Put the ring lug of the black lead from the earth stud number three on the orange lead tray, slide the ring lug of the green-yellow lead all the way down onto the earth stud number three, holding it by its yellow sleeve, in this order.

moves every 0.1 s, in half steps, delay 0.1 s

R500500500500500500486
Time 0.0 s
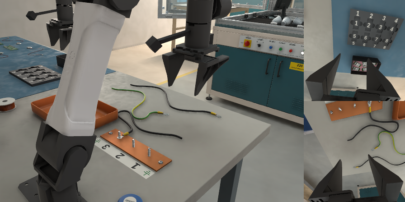C525 R522563397500600501428499570075 L415563500501600500427501568075

R470506496494500507500
R424516490487498515480
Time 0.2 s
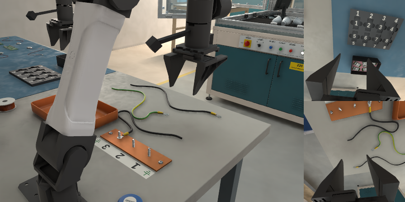C525 R522563397500600501428499570061 L415563500501600500427501568075

R384524483479498522500
R359530481474498526487
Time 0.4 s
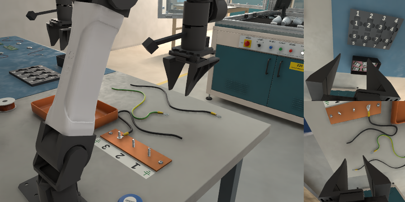C525 R517565397497600498427499568047 L415563500501600500427501568075

R358534484474500526500
R363540490478502525494
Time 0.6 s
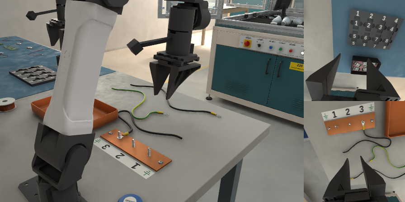C525 R506567395490599490425499566034 L415563500501600500427501568075

R378548495483504521500
R399556494489506516500
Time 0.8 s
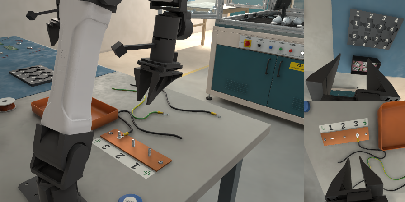C525 R496570394484597483424499565028 L415563500501600500427501568075

R429554496495506509500
R460542502500506504500
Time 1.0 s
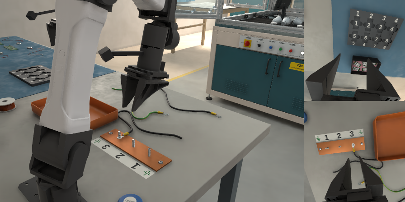C525 R488574393479595478424498565028 L415563500501600500427501568075

R482528510
hold
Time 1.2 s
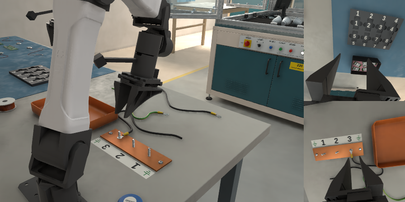C525 R485577392478595477424498565028 L415563500501600500427501568075

hold
R499504507
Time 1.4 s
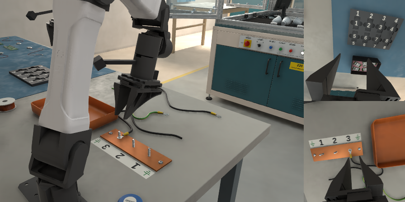C525 R485578393478595478425498566028 L415563500501600500427501568075

R498502505503504501497
R504514500501504497500
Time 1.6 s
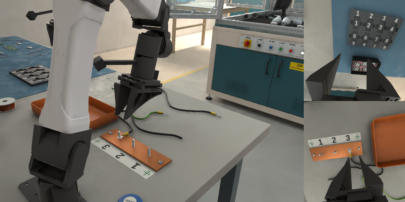C525 R485579393478595479425497566028 L415563500501600500427501568075

R512532493499508494495
R519548488498508490500
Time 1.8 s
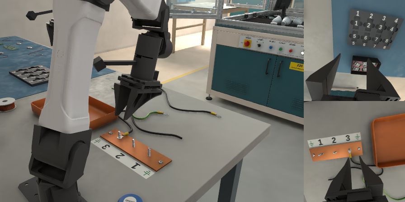C525 R485579393478595479425498566028 L415563500501600500427501568075

R523558488497510488500
R523558492
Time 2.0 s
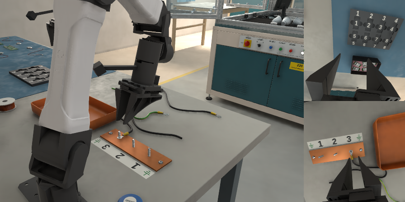C525 R485582391478595478426499568023 L415563500501600500427501568075

R520554500
R515542504
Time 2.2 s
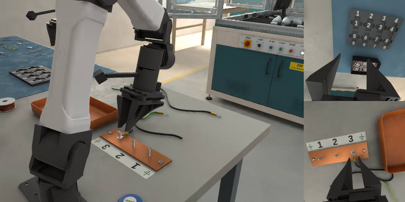C525 R487586389480595477428501569023 L415563500501600500427501568075

R510530509
R508520508
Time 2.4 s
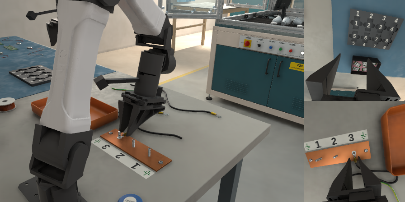C525 R487589389480595477428502569023 L415563500501600500427501568075

hold
hold
R505510507503502497478
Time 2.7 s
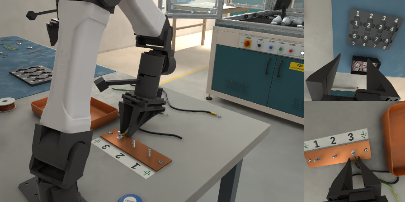C525 R487590389481595477428502569023 L415563500501600500427501568075

hold
hold
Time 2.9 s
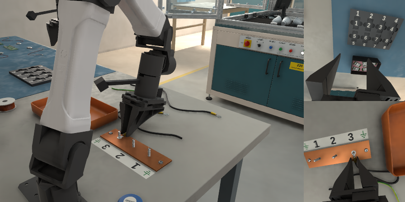C525 R487590390481595478428502569007 L415563500501600500427501568075

hold
R506506504
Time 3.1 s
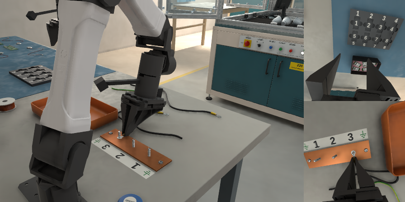C525 R487590390481596478428502570006 L415563500501600500427501568075

R501492502499500498500
R497476499497500499500
R496466500
R497456497
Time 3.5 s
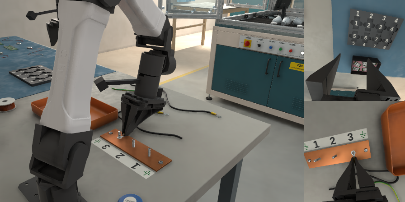C525 R487589390481595478428502570006 L415563500501600500427501568075

R498456496
R498460496
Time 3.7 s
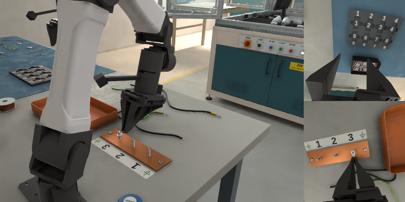C525 R487586390481595477428502569006 L415563500501600500427501568075

R498468496
hold
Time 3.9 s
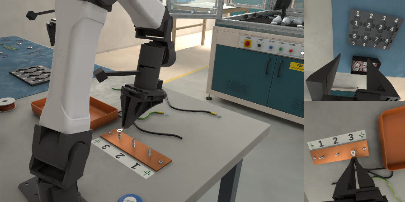C525 R487584390481596478428502569006 L415563500501600500427501568075

R497484493
hold
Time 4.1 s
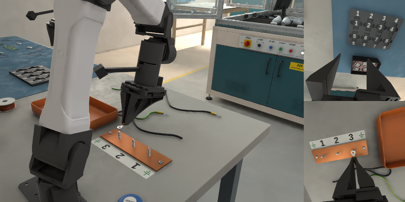C525 R487582390481596478428502569006 L415563500501600500427501568075

hold
hold
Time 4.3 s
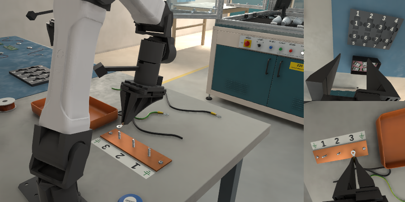C525 R487581390481595477428502569006 L415563500501600500427501568075

R483468516500508500500
R467444534500516500500
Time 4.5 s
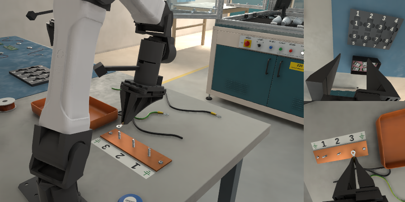C525 R487581390481595477428502569006 L415563500501600500427501568075

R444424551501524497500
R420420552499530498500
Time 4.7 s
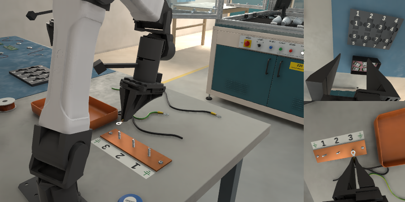C525 R486579392482596478428502570006 L415563500501600500427501568075

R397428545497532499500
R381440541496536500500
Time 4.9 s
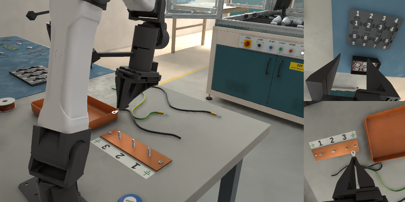C525 R482573397483597481431502572006 L415563500501600500427501568075

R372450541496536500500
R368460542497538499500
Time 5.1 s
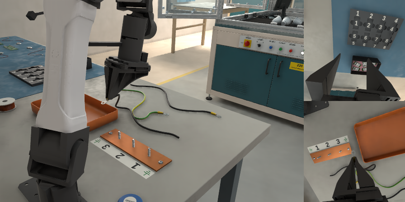C525 R475569401482597483435502576006 L415563500501600500427501568075

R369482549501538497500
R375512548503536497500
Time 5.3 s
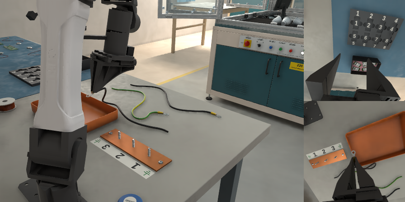C525 R465566404482597483439502579006 L415563500501600500427501568075

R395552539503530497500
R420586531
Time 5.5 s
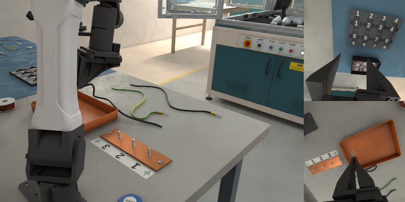C525 R456565406482597484444503583006 L415563500501600500427501568075

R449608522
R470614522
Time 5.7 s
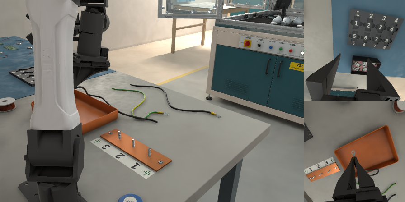C525 R449570407482597484448505585006 L415563500501600500427501568075

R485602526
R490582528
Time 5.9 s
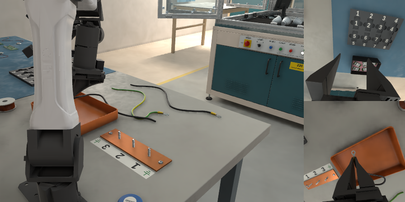C525 R446578407482597482450507586006 L415563500501600500427501568075

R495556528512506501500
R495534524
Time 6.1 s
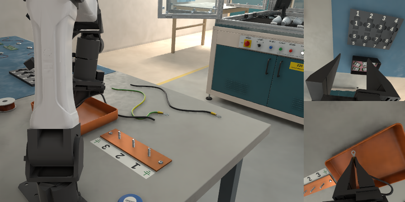C525 R445585407483597483451506587006 L415563500501600500427501568075

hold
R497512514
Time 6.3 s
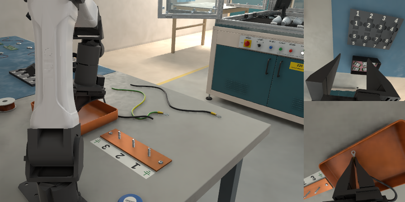C525 R445588408482597485452505587006 L415563500501600500427501568075

hold
hold
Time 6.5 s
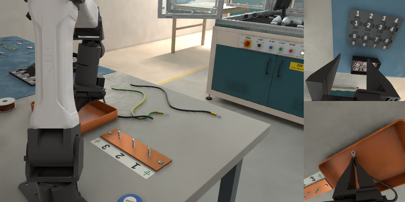C525 R445588408482597485452504588006 L415563500501600500427501568075

R500500500500500500500
hold
hold
hold
R500500500
hold
hold
hold
R500500500
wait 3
R500500500500500500520
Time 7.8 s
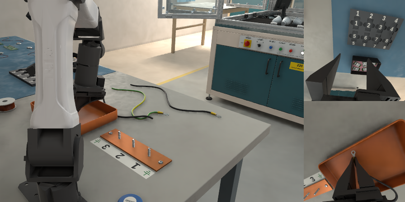C525 R445588408481597485452504588006 L415563500501600500427501568075

hold
hold
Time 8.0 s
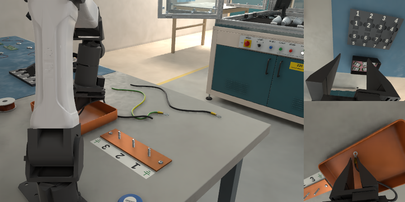C525 R445588408481597485452504588025 L415563500501600500427501568075

hold
hold
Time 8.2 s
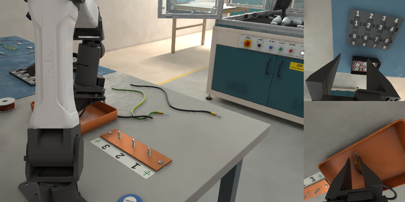C525 R445588408481597485452504588026 L415563500501600500427501568075

hold
R505470502502492499500
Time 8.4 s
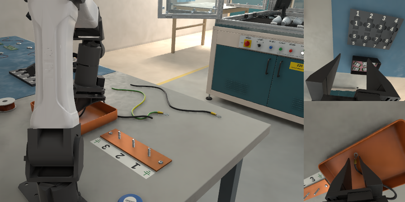C525 R445588408481597485452504588026 L415563500501600500427501568075

R512440501501480497500
R518420501499466498500
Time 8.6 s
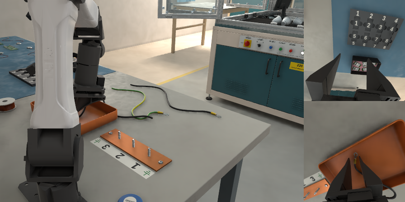C525 R445587409481597486451504587026 L415563500501600500427501568075

R525418491495454498500
R534430483489446500500
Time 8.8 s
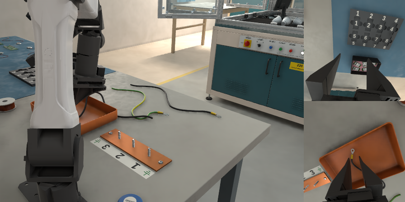C525 R446581412482598488446501584026 L415563500501600500427501568075

R543446479487442499500
R551462482487438501500
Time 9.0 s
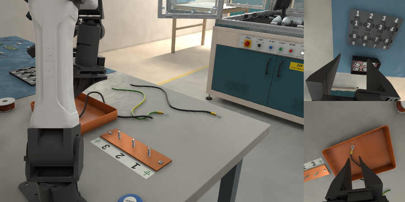C525 R448576412484598486437501578026 L415563500501600500427501568075

R557474486489438500500
R561486489492436501500
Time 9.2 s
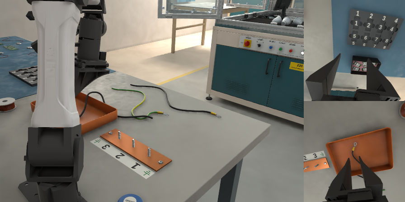C525 R451573413486597482428502569026 L415563500501600500427501568075

R563494494495436502500
R566502502500436500500
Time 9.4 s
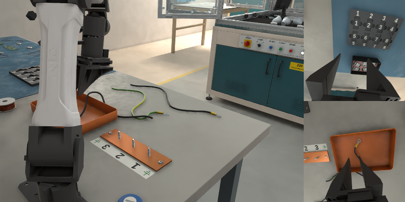C525 R455572413488597480419502559026 L415563500501600500427501568075

R568506512506436499500
R570508515510434498500
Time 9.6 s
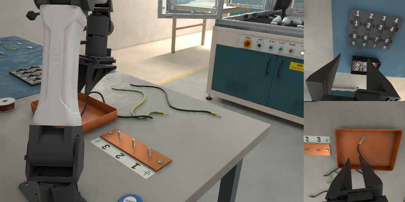C525 R459572413490597479412502548026 L415563500501600500427501568075

R570508515510434498500
R570508515508434499500
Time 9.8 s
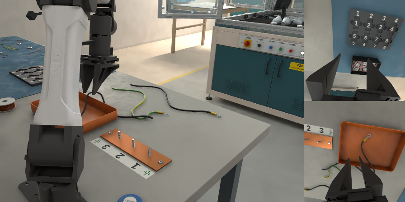C525 R463572414493598480407501536026 L415563500501600500427501568075

R571508517505436498500
R571506517504436498500
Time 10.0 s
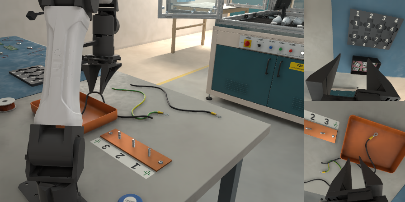C525 R468573415496598481403501523026 L415563500501600500427501568075

R571506517503436497500
R569506513498436496500
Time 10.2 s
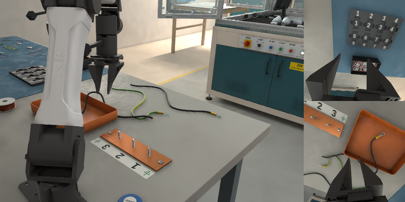C525 R472573416499598482400501510026 L415563500501600500427501568075

R568506512497436497500
R569504507491436500500
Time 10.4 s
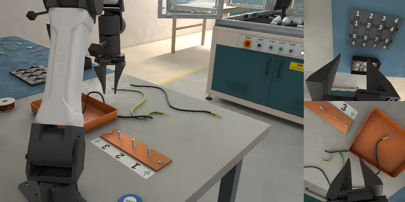C525 R477573417502598482400501496026 L415563500501600500427501568075

R569502503487436501500
R568502501486434502500
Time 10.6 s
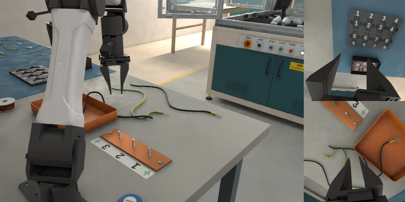C525 R481574418505598481401501483026 L415563500501600500427501568075

R567502503486434502500
R568504510491434500500
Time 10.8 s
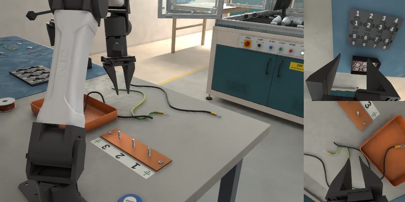C525 R486574418507598479405500470026 L415563500501600500427501568075

R570506520497436499500
R571506522500436500500
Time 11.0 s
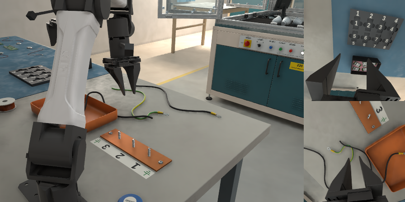C525 R490574418509597478410499457026 L415563500501600500427501568075

R571506523502436499500
R571504523502436499500
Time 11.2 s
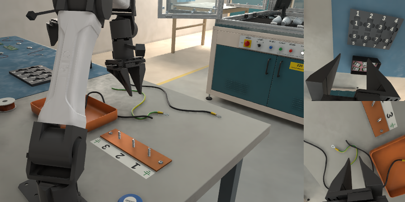C525 R494575419511597479416498446026 L415563500501600500427501568075

R569504524502436499500
R567506523502436499500
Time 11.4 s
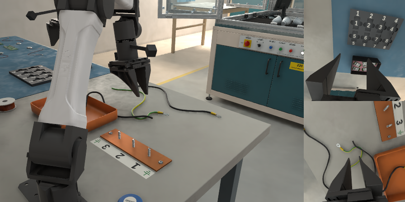C525 R499576420514597481424498435026 L415563500501600500427501568075

R562508523503434501500
R554514520503434501500
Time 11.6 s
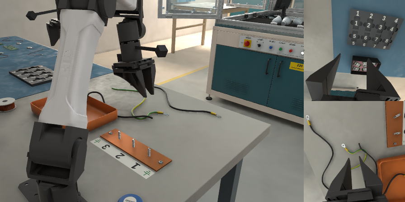C525 R503577420516597482433497426026 L415563500501600500427501568075

R547520519504434500500
R534532518504434498500
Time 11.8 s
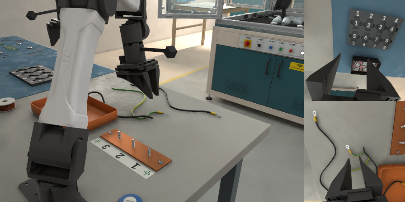C525 R507578420517597484444496417026 L415563500501600500427501568075

R524538520504438498500
R516534521505448498500
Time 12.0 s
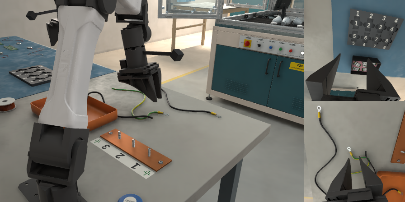C525 R509580420518597486456495410026 L415563500501600500427501568075

R512522523507462497500
hold
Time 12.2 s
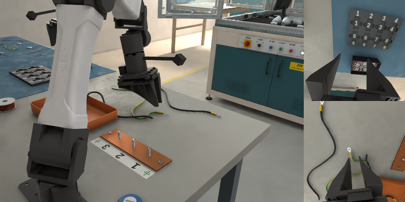C525 R509583420519597488467495406026 L415563500501600500427501568075

R511500519
hold
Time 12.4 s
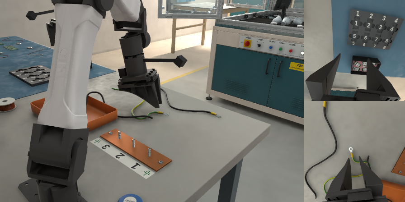C525 R509584421520598491472496404026 L415563500501600500427501568075

hold
R503520507503502501496
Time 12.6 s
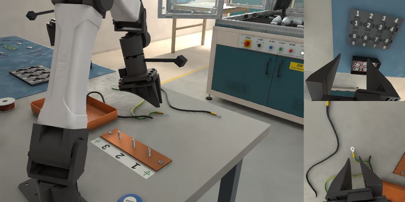C525 R510584422520598492474498404026 L415563500501600500427501568075

R501540506502506504500
R499552507
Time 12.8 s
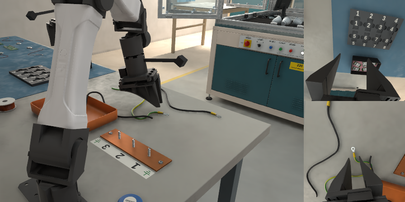C525 R510585422520598492474498404022 L415563500501600500427501568075

R499552507503506503500
R497536508
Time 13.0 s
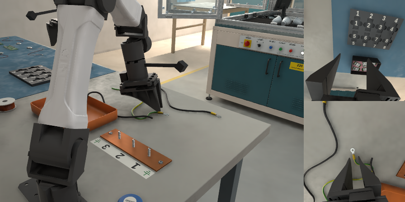C525 R510589422519598491473496404022 L415563500501600500427501568075

R500524509
hold
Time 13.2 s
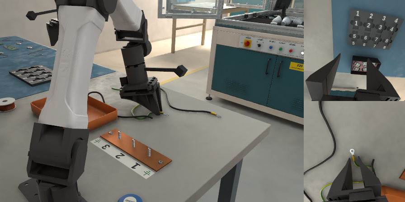C525 R510591422519598491472497404022 L415563500501600500427501568075

hold
R500512509505502502478
hold
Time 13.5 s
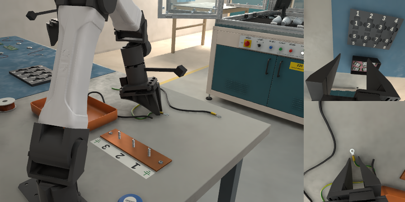C525 R510592422519598491472497404022 L415563500501600500427501568075

hold
hold
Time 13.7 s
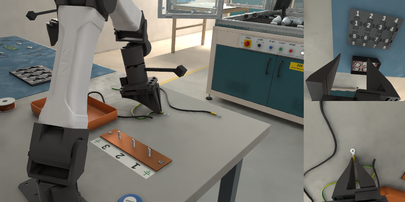C525 R510592423520598492472498404006 L415563500501600500427501568075

R501504506499500503500
R506492508495498504500
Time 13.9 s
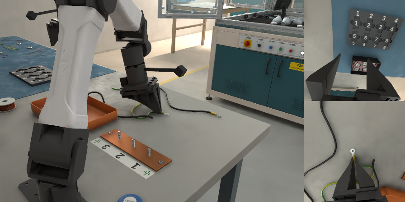C525 R510592423520598492472498404006 L415563500501600500427501568075

R512472512493496505500
R513450514
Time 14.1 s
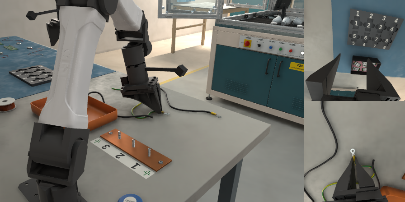C525 R511591424519598492471498404006 L415563500501600500427501568075

R510444509
R504458498
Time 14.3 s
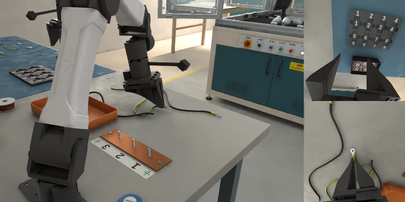C525 R513587426520598493472499404006 L415563500501600500427501568075

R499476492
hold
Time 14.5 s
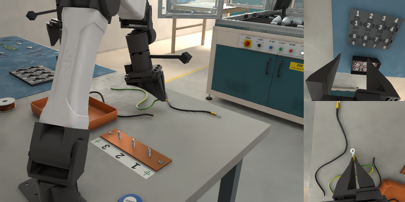C525 R513583427519598493472498404006 L415563500501600500427501568075

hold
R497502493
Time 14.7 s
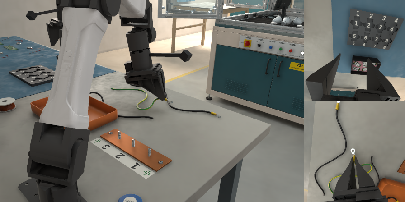C525 R513582426519598491472496404006 L415563500501600500427501568075

hold
hold
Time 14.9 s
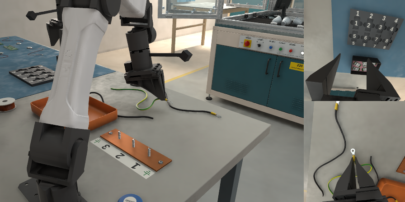C525 R513582426519598490472495404006 L415563500501600500427501568075

R486494489501514502500
R476486480501530502500
R467480471503546501500
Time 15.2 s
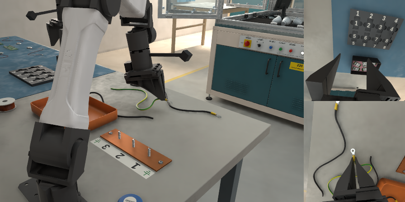C525 R513582426519598490472495404006 L415563500501600500427501568075

R462476464503556501500
R463478460503560501500
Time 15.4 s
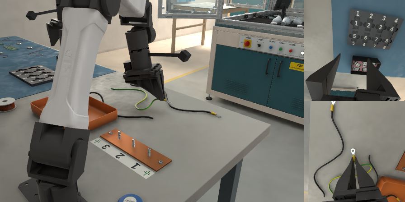C525 R511581425518598489466496406006 L415563500501600500427501568075

R462480458503560501500
R461482456503560501500
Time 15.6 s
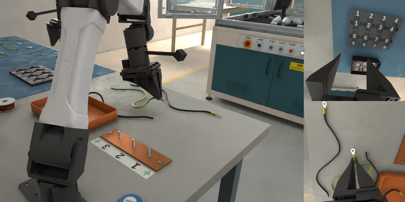C525 R509580423517598488454497411006 L415563500501600500427501568075

R461484456503560501500
R460488454503560501500
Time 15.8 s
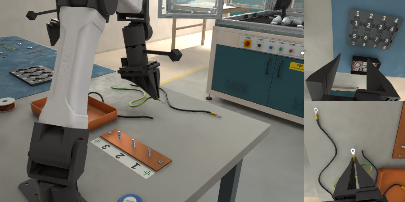C525 R507578420515598486444497418006 L415563500501600500427501568075

R460490454503560501500
R461492456503560501500
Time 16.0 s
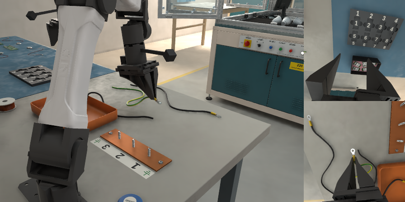C525 R504578417513598485434498425006 L415563500501600500427501568075

R460494459505562502500
R463496466507562501500
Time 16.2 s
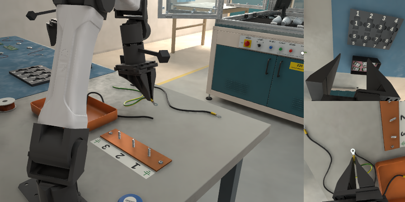C525 R502577414511598484425498434006 L415563500501600500427501568075

R464500472511562500500
R465500474511562500500
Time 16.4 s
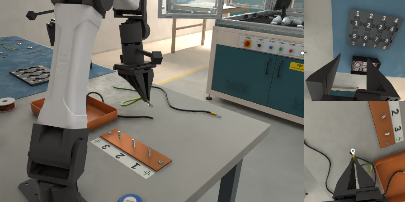C525 R500577411509598484417499445006 L415563500501600500427501568075

R465502474511562500500
R464502472509560500500
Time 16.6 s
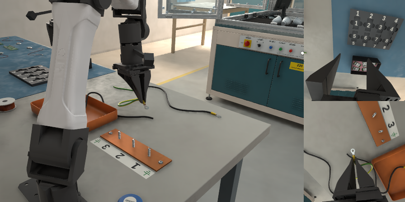C525 R498577409507598484410500456006 L415563500501600500427501568075

R463502470509560500500
R462502468507560501500
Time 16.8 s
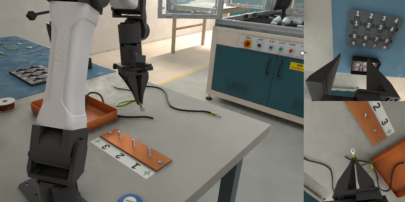C525 R496577407506599485405501468006 L415563500501600500427501568075

R462502468507560501500
R462502468507560501500
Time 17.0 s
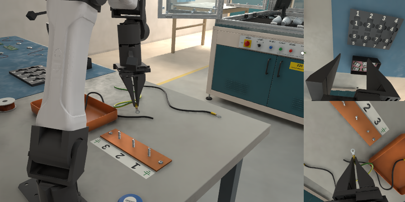C525 R493577404504599486402501481006 L415563500501600500427501568075

R462504468507560501500
R462508468507558501500
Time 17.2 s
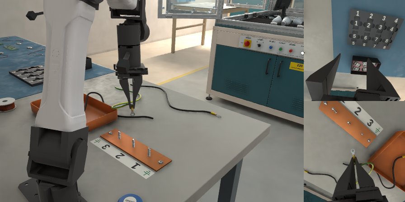C525 R491577401502599486400501494006 L415563500501600500427501568075

R462516468507554501500
R472524475503546503500
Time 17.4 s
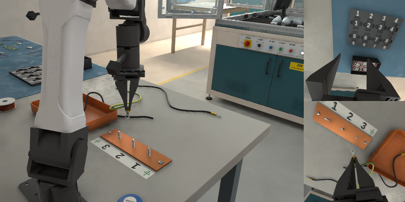C525 R488577398500599487400501506006 L415563500501600500427501568075

R483532486502536504500
R493528499
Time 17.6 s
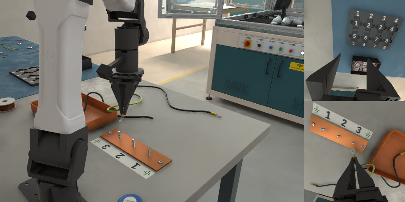C525 R486579395498599487402501518006 L415563500501600500427501568075

R498520505
R500512509503508501500
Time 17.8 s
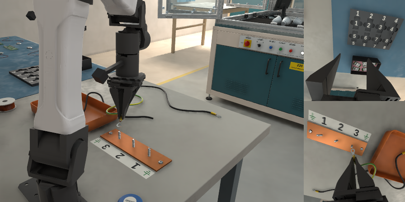C525 R485581394497599486403500524006 L415563500501600500427501568075

R499508507
hold
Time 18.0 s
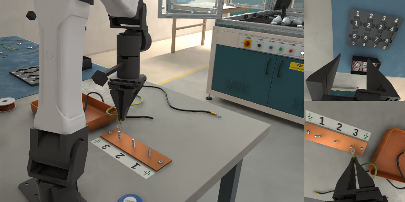C525 R485582394496599487404500526006 L415563500501600500427501568075

hold
R497496497501518502500
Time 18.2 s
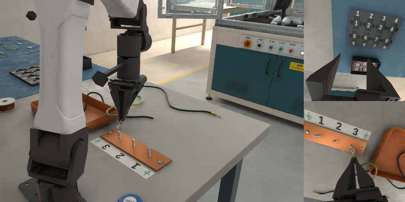C525 R485582394496599487404500527006 L415563500501600500427501568075

R498488490499532503500
R497484488499546503500
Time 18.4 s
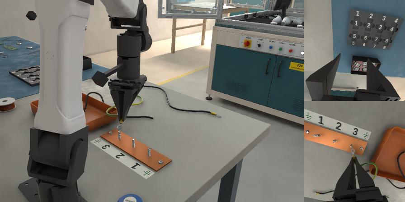C525 R485582394496599488404500527006 L415563500501600500427501568075

R497484488499552503500
R496486491499556503500
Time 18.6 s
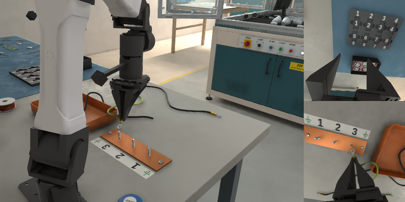C525 R486581394495599488406499535006 L415563500501600500427501568075

R498490495499556503500
R503502501501552502500
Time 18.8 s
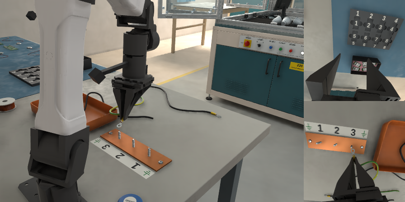C525 R486580393493599489411499546006 L415563500501600500427501568075

R508514508501546502500
R508518509503534501500
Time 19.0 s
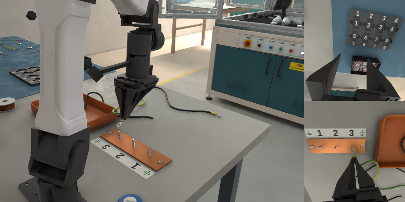C525 R487580392492599490418499557006 L415563500501600500427501568075

hold
hold
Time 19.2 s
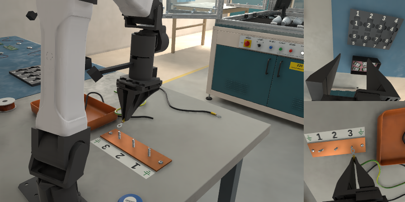C525 R488581392491599490424499565006 L415563500501600500427501568075

R500506509
hold
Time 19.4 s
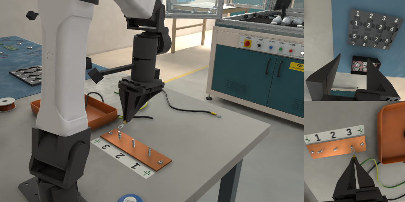C525 R488582393491599491426499567006 L415563500501600500427501568075

hold
R497508497497504503500
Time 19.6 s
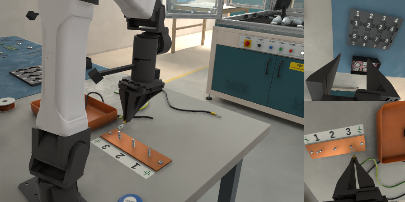C525 R488582393491599491426499568006 L415563500501600500427501568075

R496510491495504504500
R496512491493502505500
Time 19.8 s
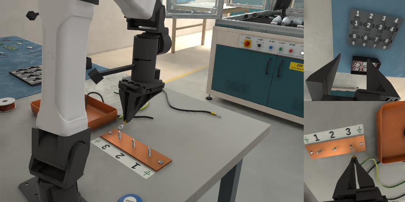C525 R488582393490599491427499568006 L415563500501600500427501568075

R497510493495502504500
R497508497
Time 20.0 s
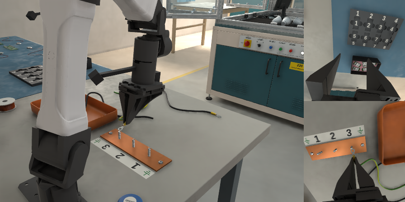C525 R488583392489599489427499568006 L415563500501600500427501568075

hold
hold
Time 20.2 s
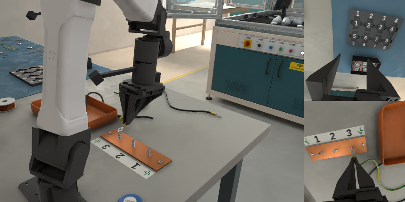C525 R488583392489599489427499568006 L415563500501600500427501568075

R498490496495500504500
R502478495492500508500
R508472492487502515500
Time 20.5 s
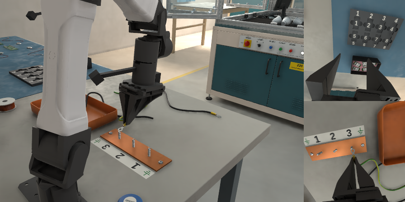C525 R488583392489599489427499568006 L415563500501600500427501568075

R509472490483504521500
R501486488479502522500
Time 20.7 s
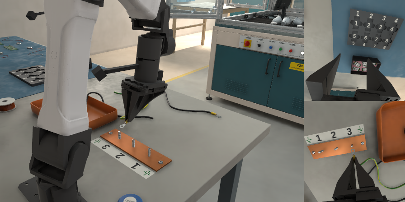C525 R490581393487598487428499569006 L415563500501600500427501568075

R491498489483498521500
R489506494
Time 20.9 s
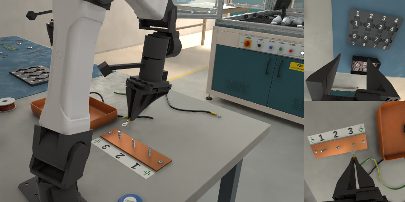C525 R491581392482597483429499570006 L415563500501600500427501568075

R489508500495496509500
R495506504
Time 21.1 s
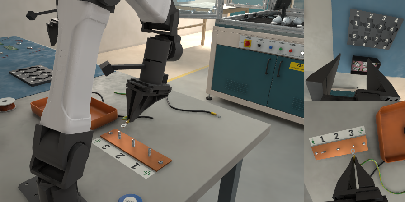C525 R490581392479596480428499570006 L415563500501600500427501568075

hold
hold
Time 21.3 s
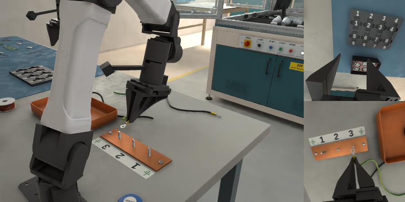C525 R490582392479595479428499569006 L415563500501600500427501568075

hold
R493504499499498503500
R487508495497496503500
R486510493495496504500
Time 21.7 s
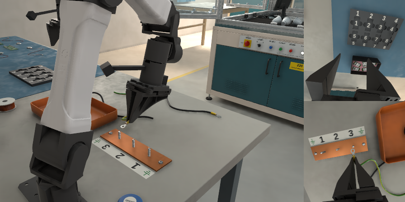C525 R490582392478595479428499569006 L415563500501600500427501568075

hold
R495506498497498503500
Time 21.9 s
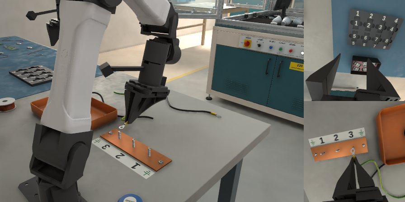C525 R489582391478595477427500569006 L415563500501600500427501568075

hold
R498504501
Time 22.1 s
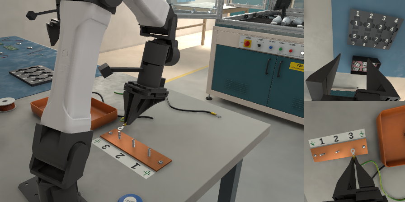C525 R488583391478595476427500568006 L415563500501600500427501568075

R498502501
hold
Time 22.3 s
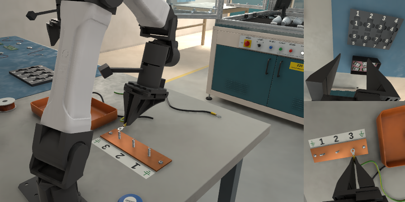C525 R488583391477594476427500568006 L415563500501600500427501568075

hold
R497502499
R496504500499498503500
R495506498
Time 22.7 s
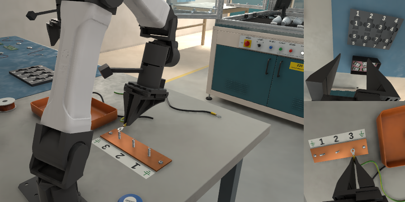C525 R488583391477594476427500568006 L415563500501600500427501568075

R495506498497498503500
R495508498
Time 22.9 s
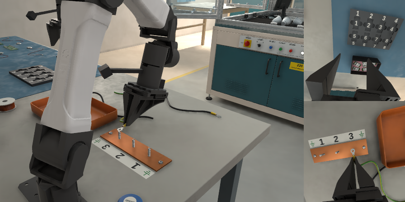C525 R488583391477594475427500568006 L415563500501600500427501568075

R497508499
R497508499497500503500
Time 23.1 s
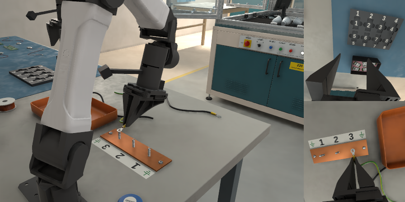C525 R488584391477594475427500568006 L415563500501600500427501568075

R497508499
hold
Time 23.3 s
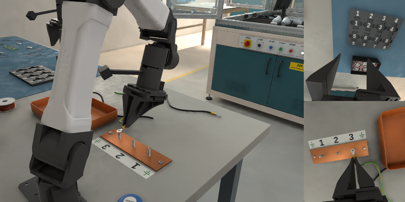C525 R487584391476594474427501568006 L415563500501600500427501568075

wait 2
R501504508
R505506511
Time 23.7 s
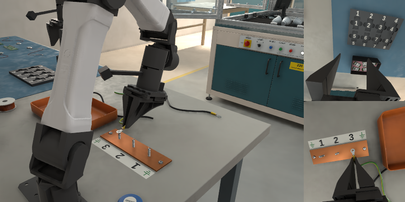C525 R487584390476593473427501568006 L415563500501600500427501568075

R506506513
hold
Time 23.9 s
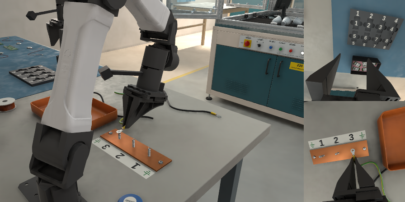C525 R487585391476593473427501568006 L415563500501600500427501568075

R502504510504498500500
hold
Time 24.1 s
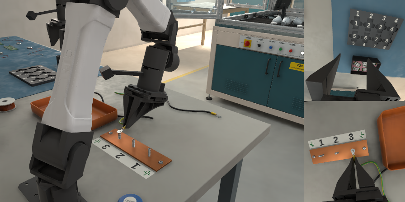C525 R488585391475593472427501568006 L415563500501600500427501568075

hold
R504508509506500499500
R507512510
R507512510506502499500
hold
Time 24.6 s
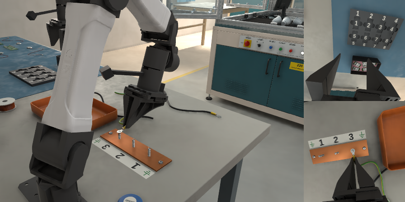C525 R488585391475593472427501568006 L415563500501600500427501568075

hold
R505512511
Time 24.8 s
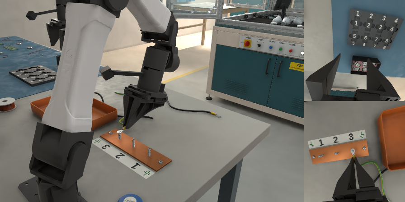C525 R488585391475593472427501569006 L415563500501600500427501568075

R505514511506500499500
hold
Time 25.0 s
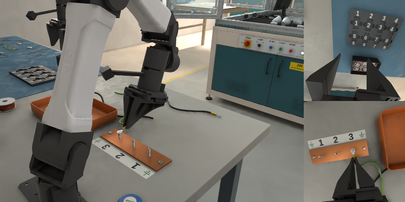C525 R488585391475593472427501569006 L415563500501600500427501568075

hold
hold
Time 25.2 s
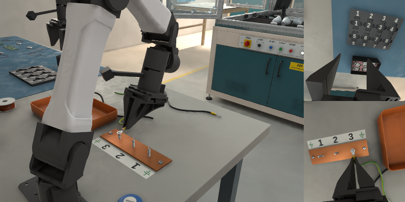C525 R488586391475593472427501569006 L415563500501600500427501568075

hold
R506516513
R506522513504500500500
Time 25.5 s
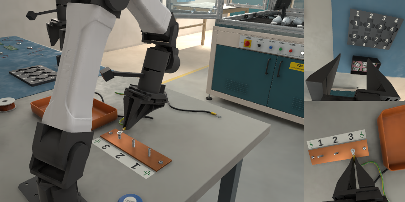C525 R488586391474593472427500569006 L415563500501600500427501568075

R506528513
R506530513505502502500
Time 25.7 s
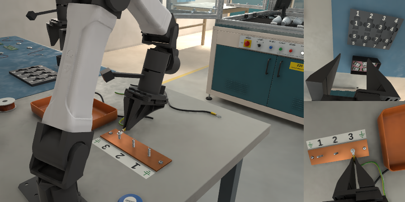C525 R488587391474592472428501569006 L415563500501600500427501568075

R505528511505502502500
R504526509503502503500
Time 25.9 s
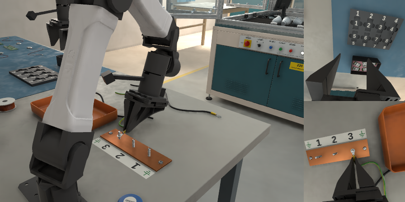C525 R488588391473592472428500569006 L415563500501600500427501568075

hold
R504516509
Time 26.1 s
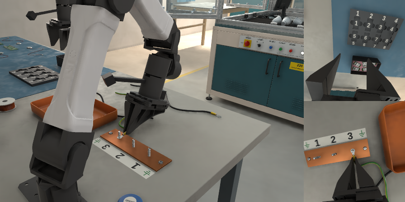C525 R488589391472592471428500570006 L415563500501600500427501568075

hold
hold
R500500500500500500500
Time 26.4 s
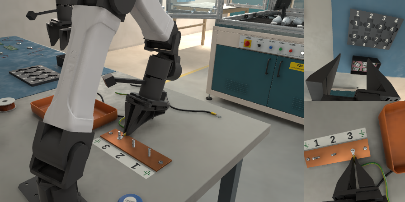C525 R488590391472591471429500570006 L415563500501600500427501568075

hold
hold
hold
R500500500
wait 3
R500500500500500500516
hold
hold
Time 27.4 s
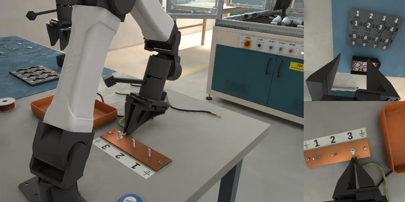C525 R488590391472591471429500570010 L415563500501600500427501568075

hold
R505494496499498498500
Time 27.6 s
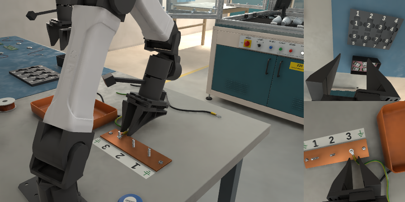C525 R487589391471591472429499570022 L415563500501600500427501568075

R507472497500496496500
R513444501501496493509
R522420515510496483500
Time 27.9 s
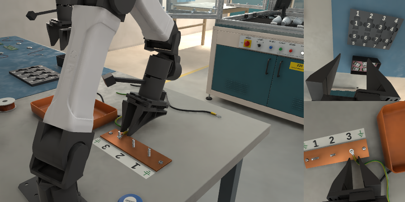C525 R488589391471592472429499570022 L415563500501600500427501568075

R527406521516498476515
R531400526521500469500
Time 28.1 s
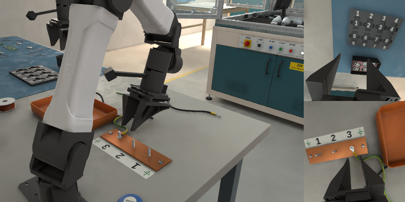C525 R489584393474593475428499570031 L415563500501600500427501568075

R532406528523500468500
R527428521517500473500
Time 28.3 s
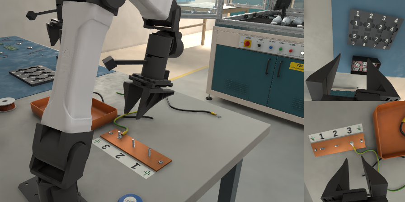C525 R492577396481596481428500569039 L415563500501600500427501568075

R520454511509502481500
hold
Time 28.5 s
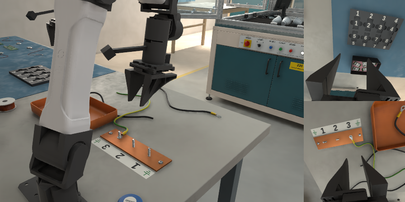C525 R494571398489599488427500569039 L415563500501600500427501568075

R505488498499502494500
hold
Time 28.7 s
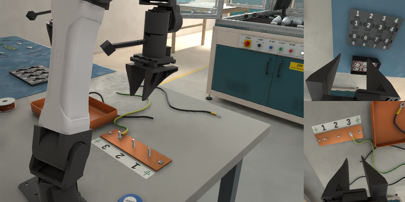C525 R495568399492599489428502569039 L415563500501600500427501568075

R501494497
hold
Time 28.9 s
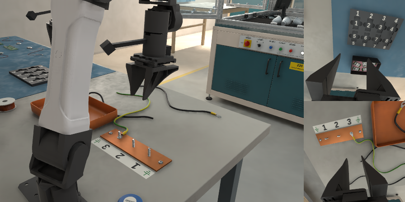C525 R495568399493599489428502569039 L415563500501600500427501568075

hold
hold
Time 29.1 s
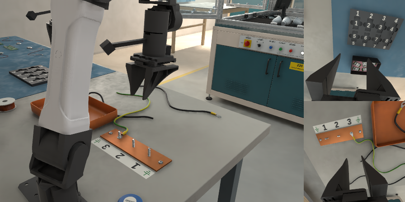C525 R495568399493599489428502569039 L415563500501600500427501568075

hold
hold
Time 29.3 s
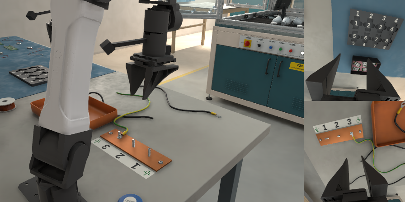C525 R495568399493599489428502569039 L415563500501600500427501568075

hold
hold
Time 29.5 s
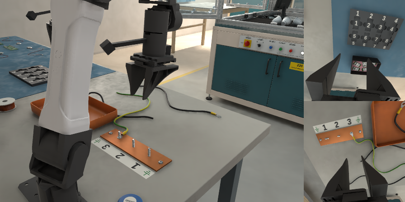C525 R495568399493599489428502569039 L415563500501600500427501568075

hold
hold
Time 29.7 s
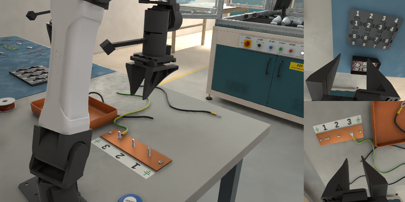C525 R495568399493599489428502569039 L415563500501600500427501568075

done
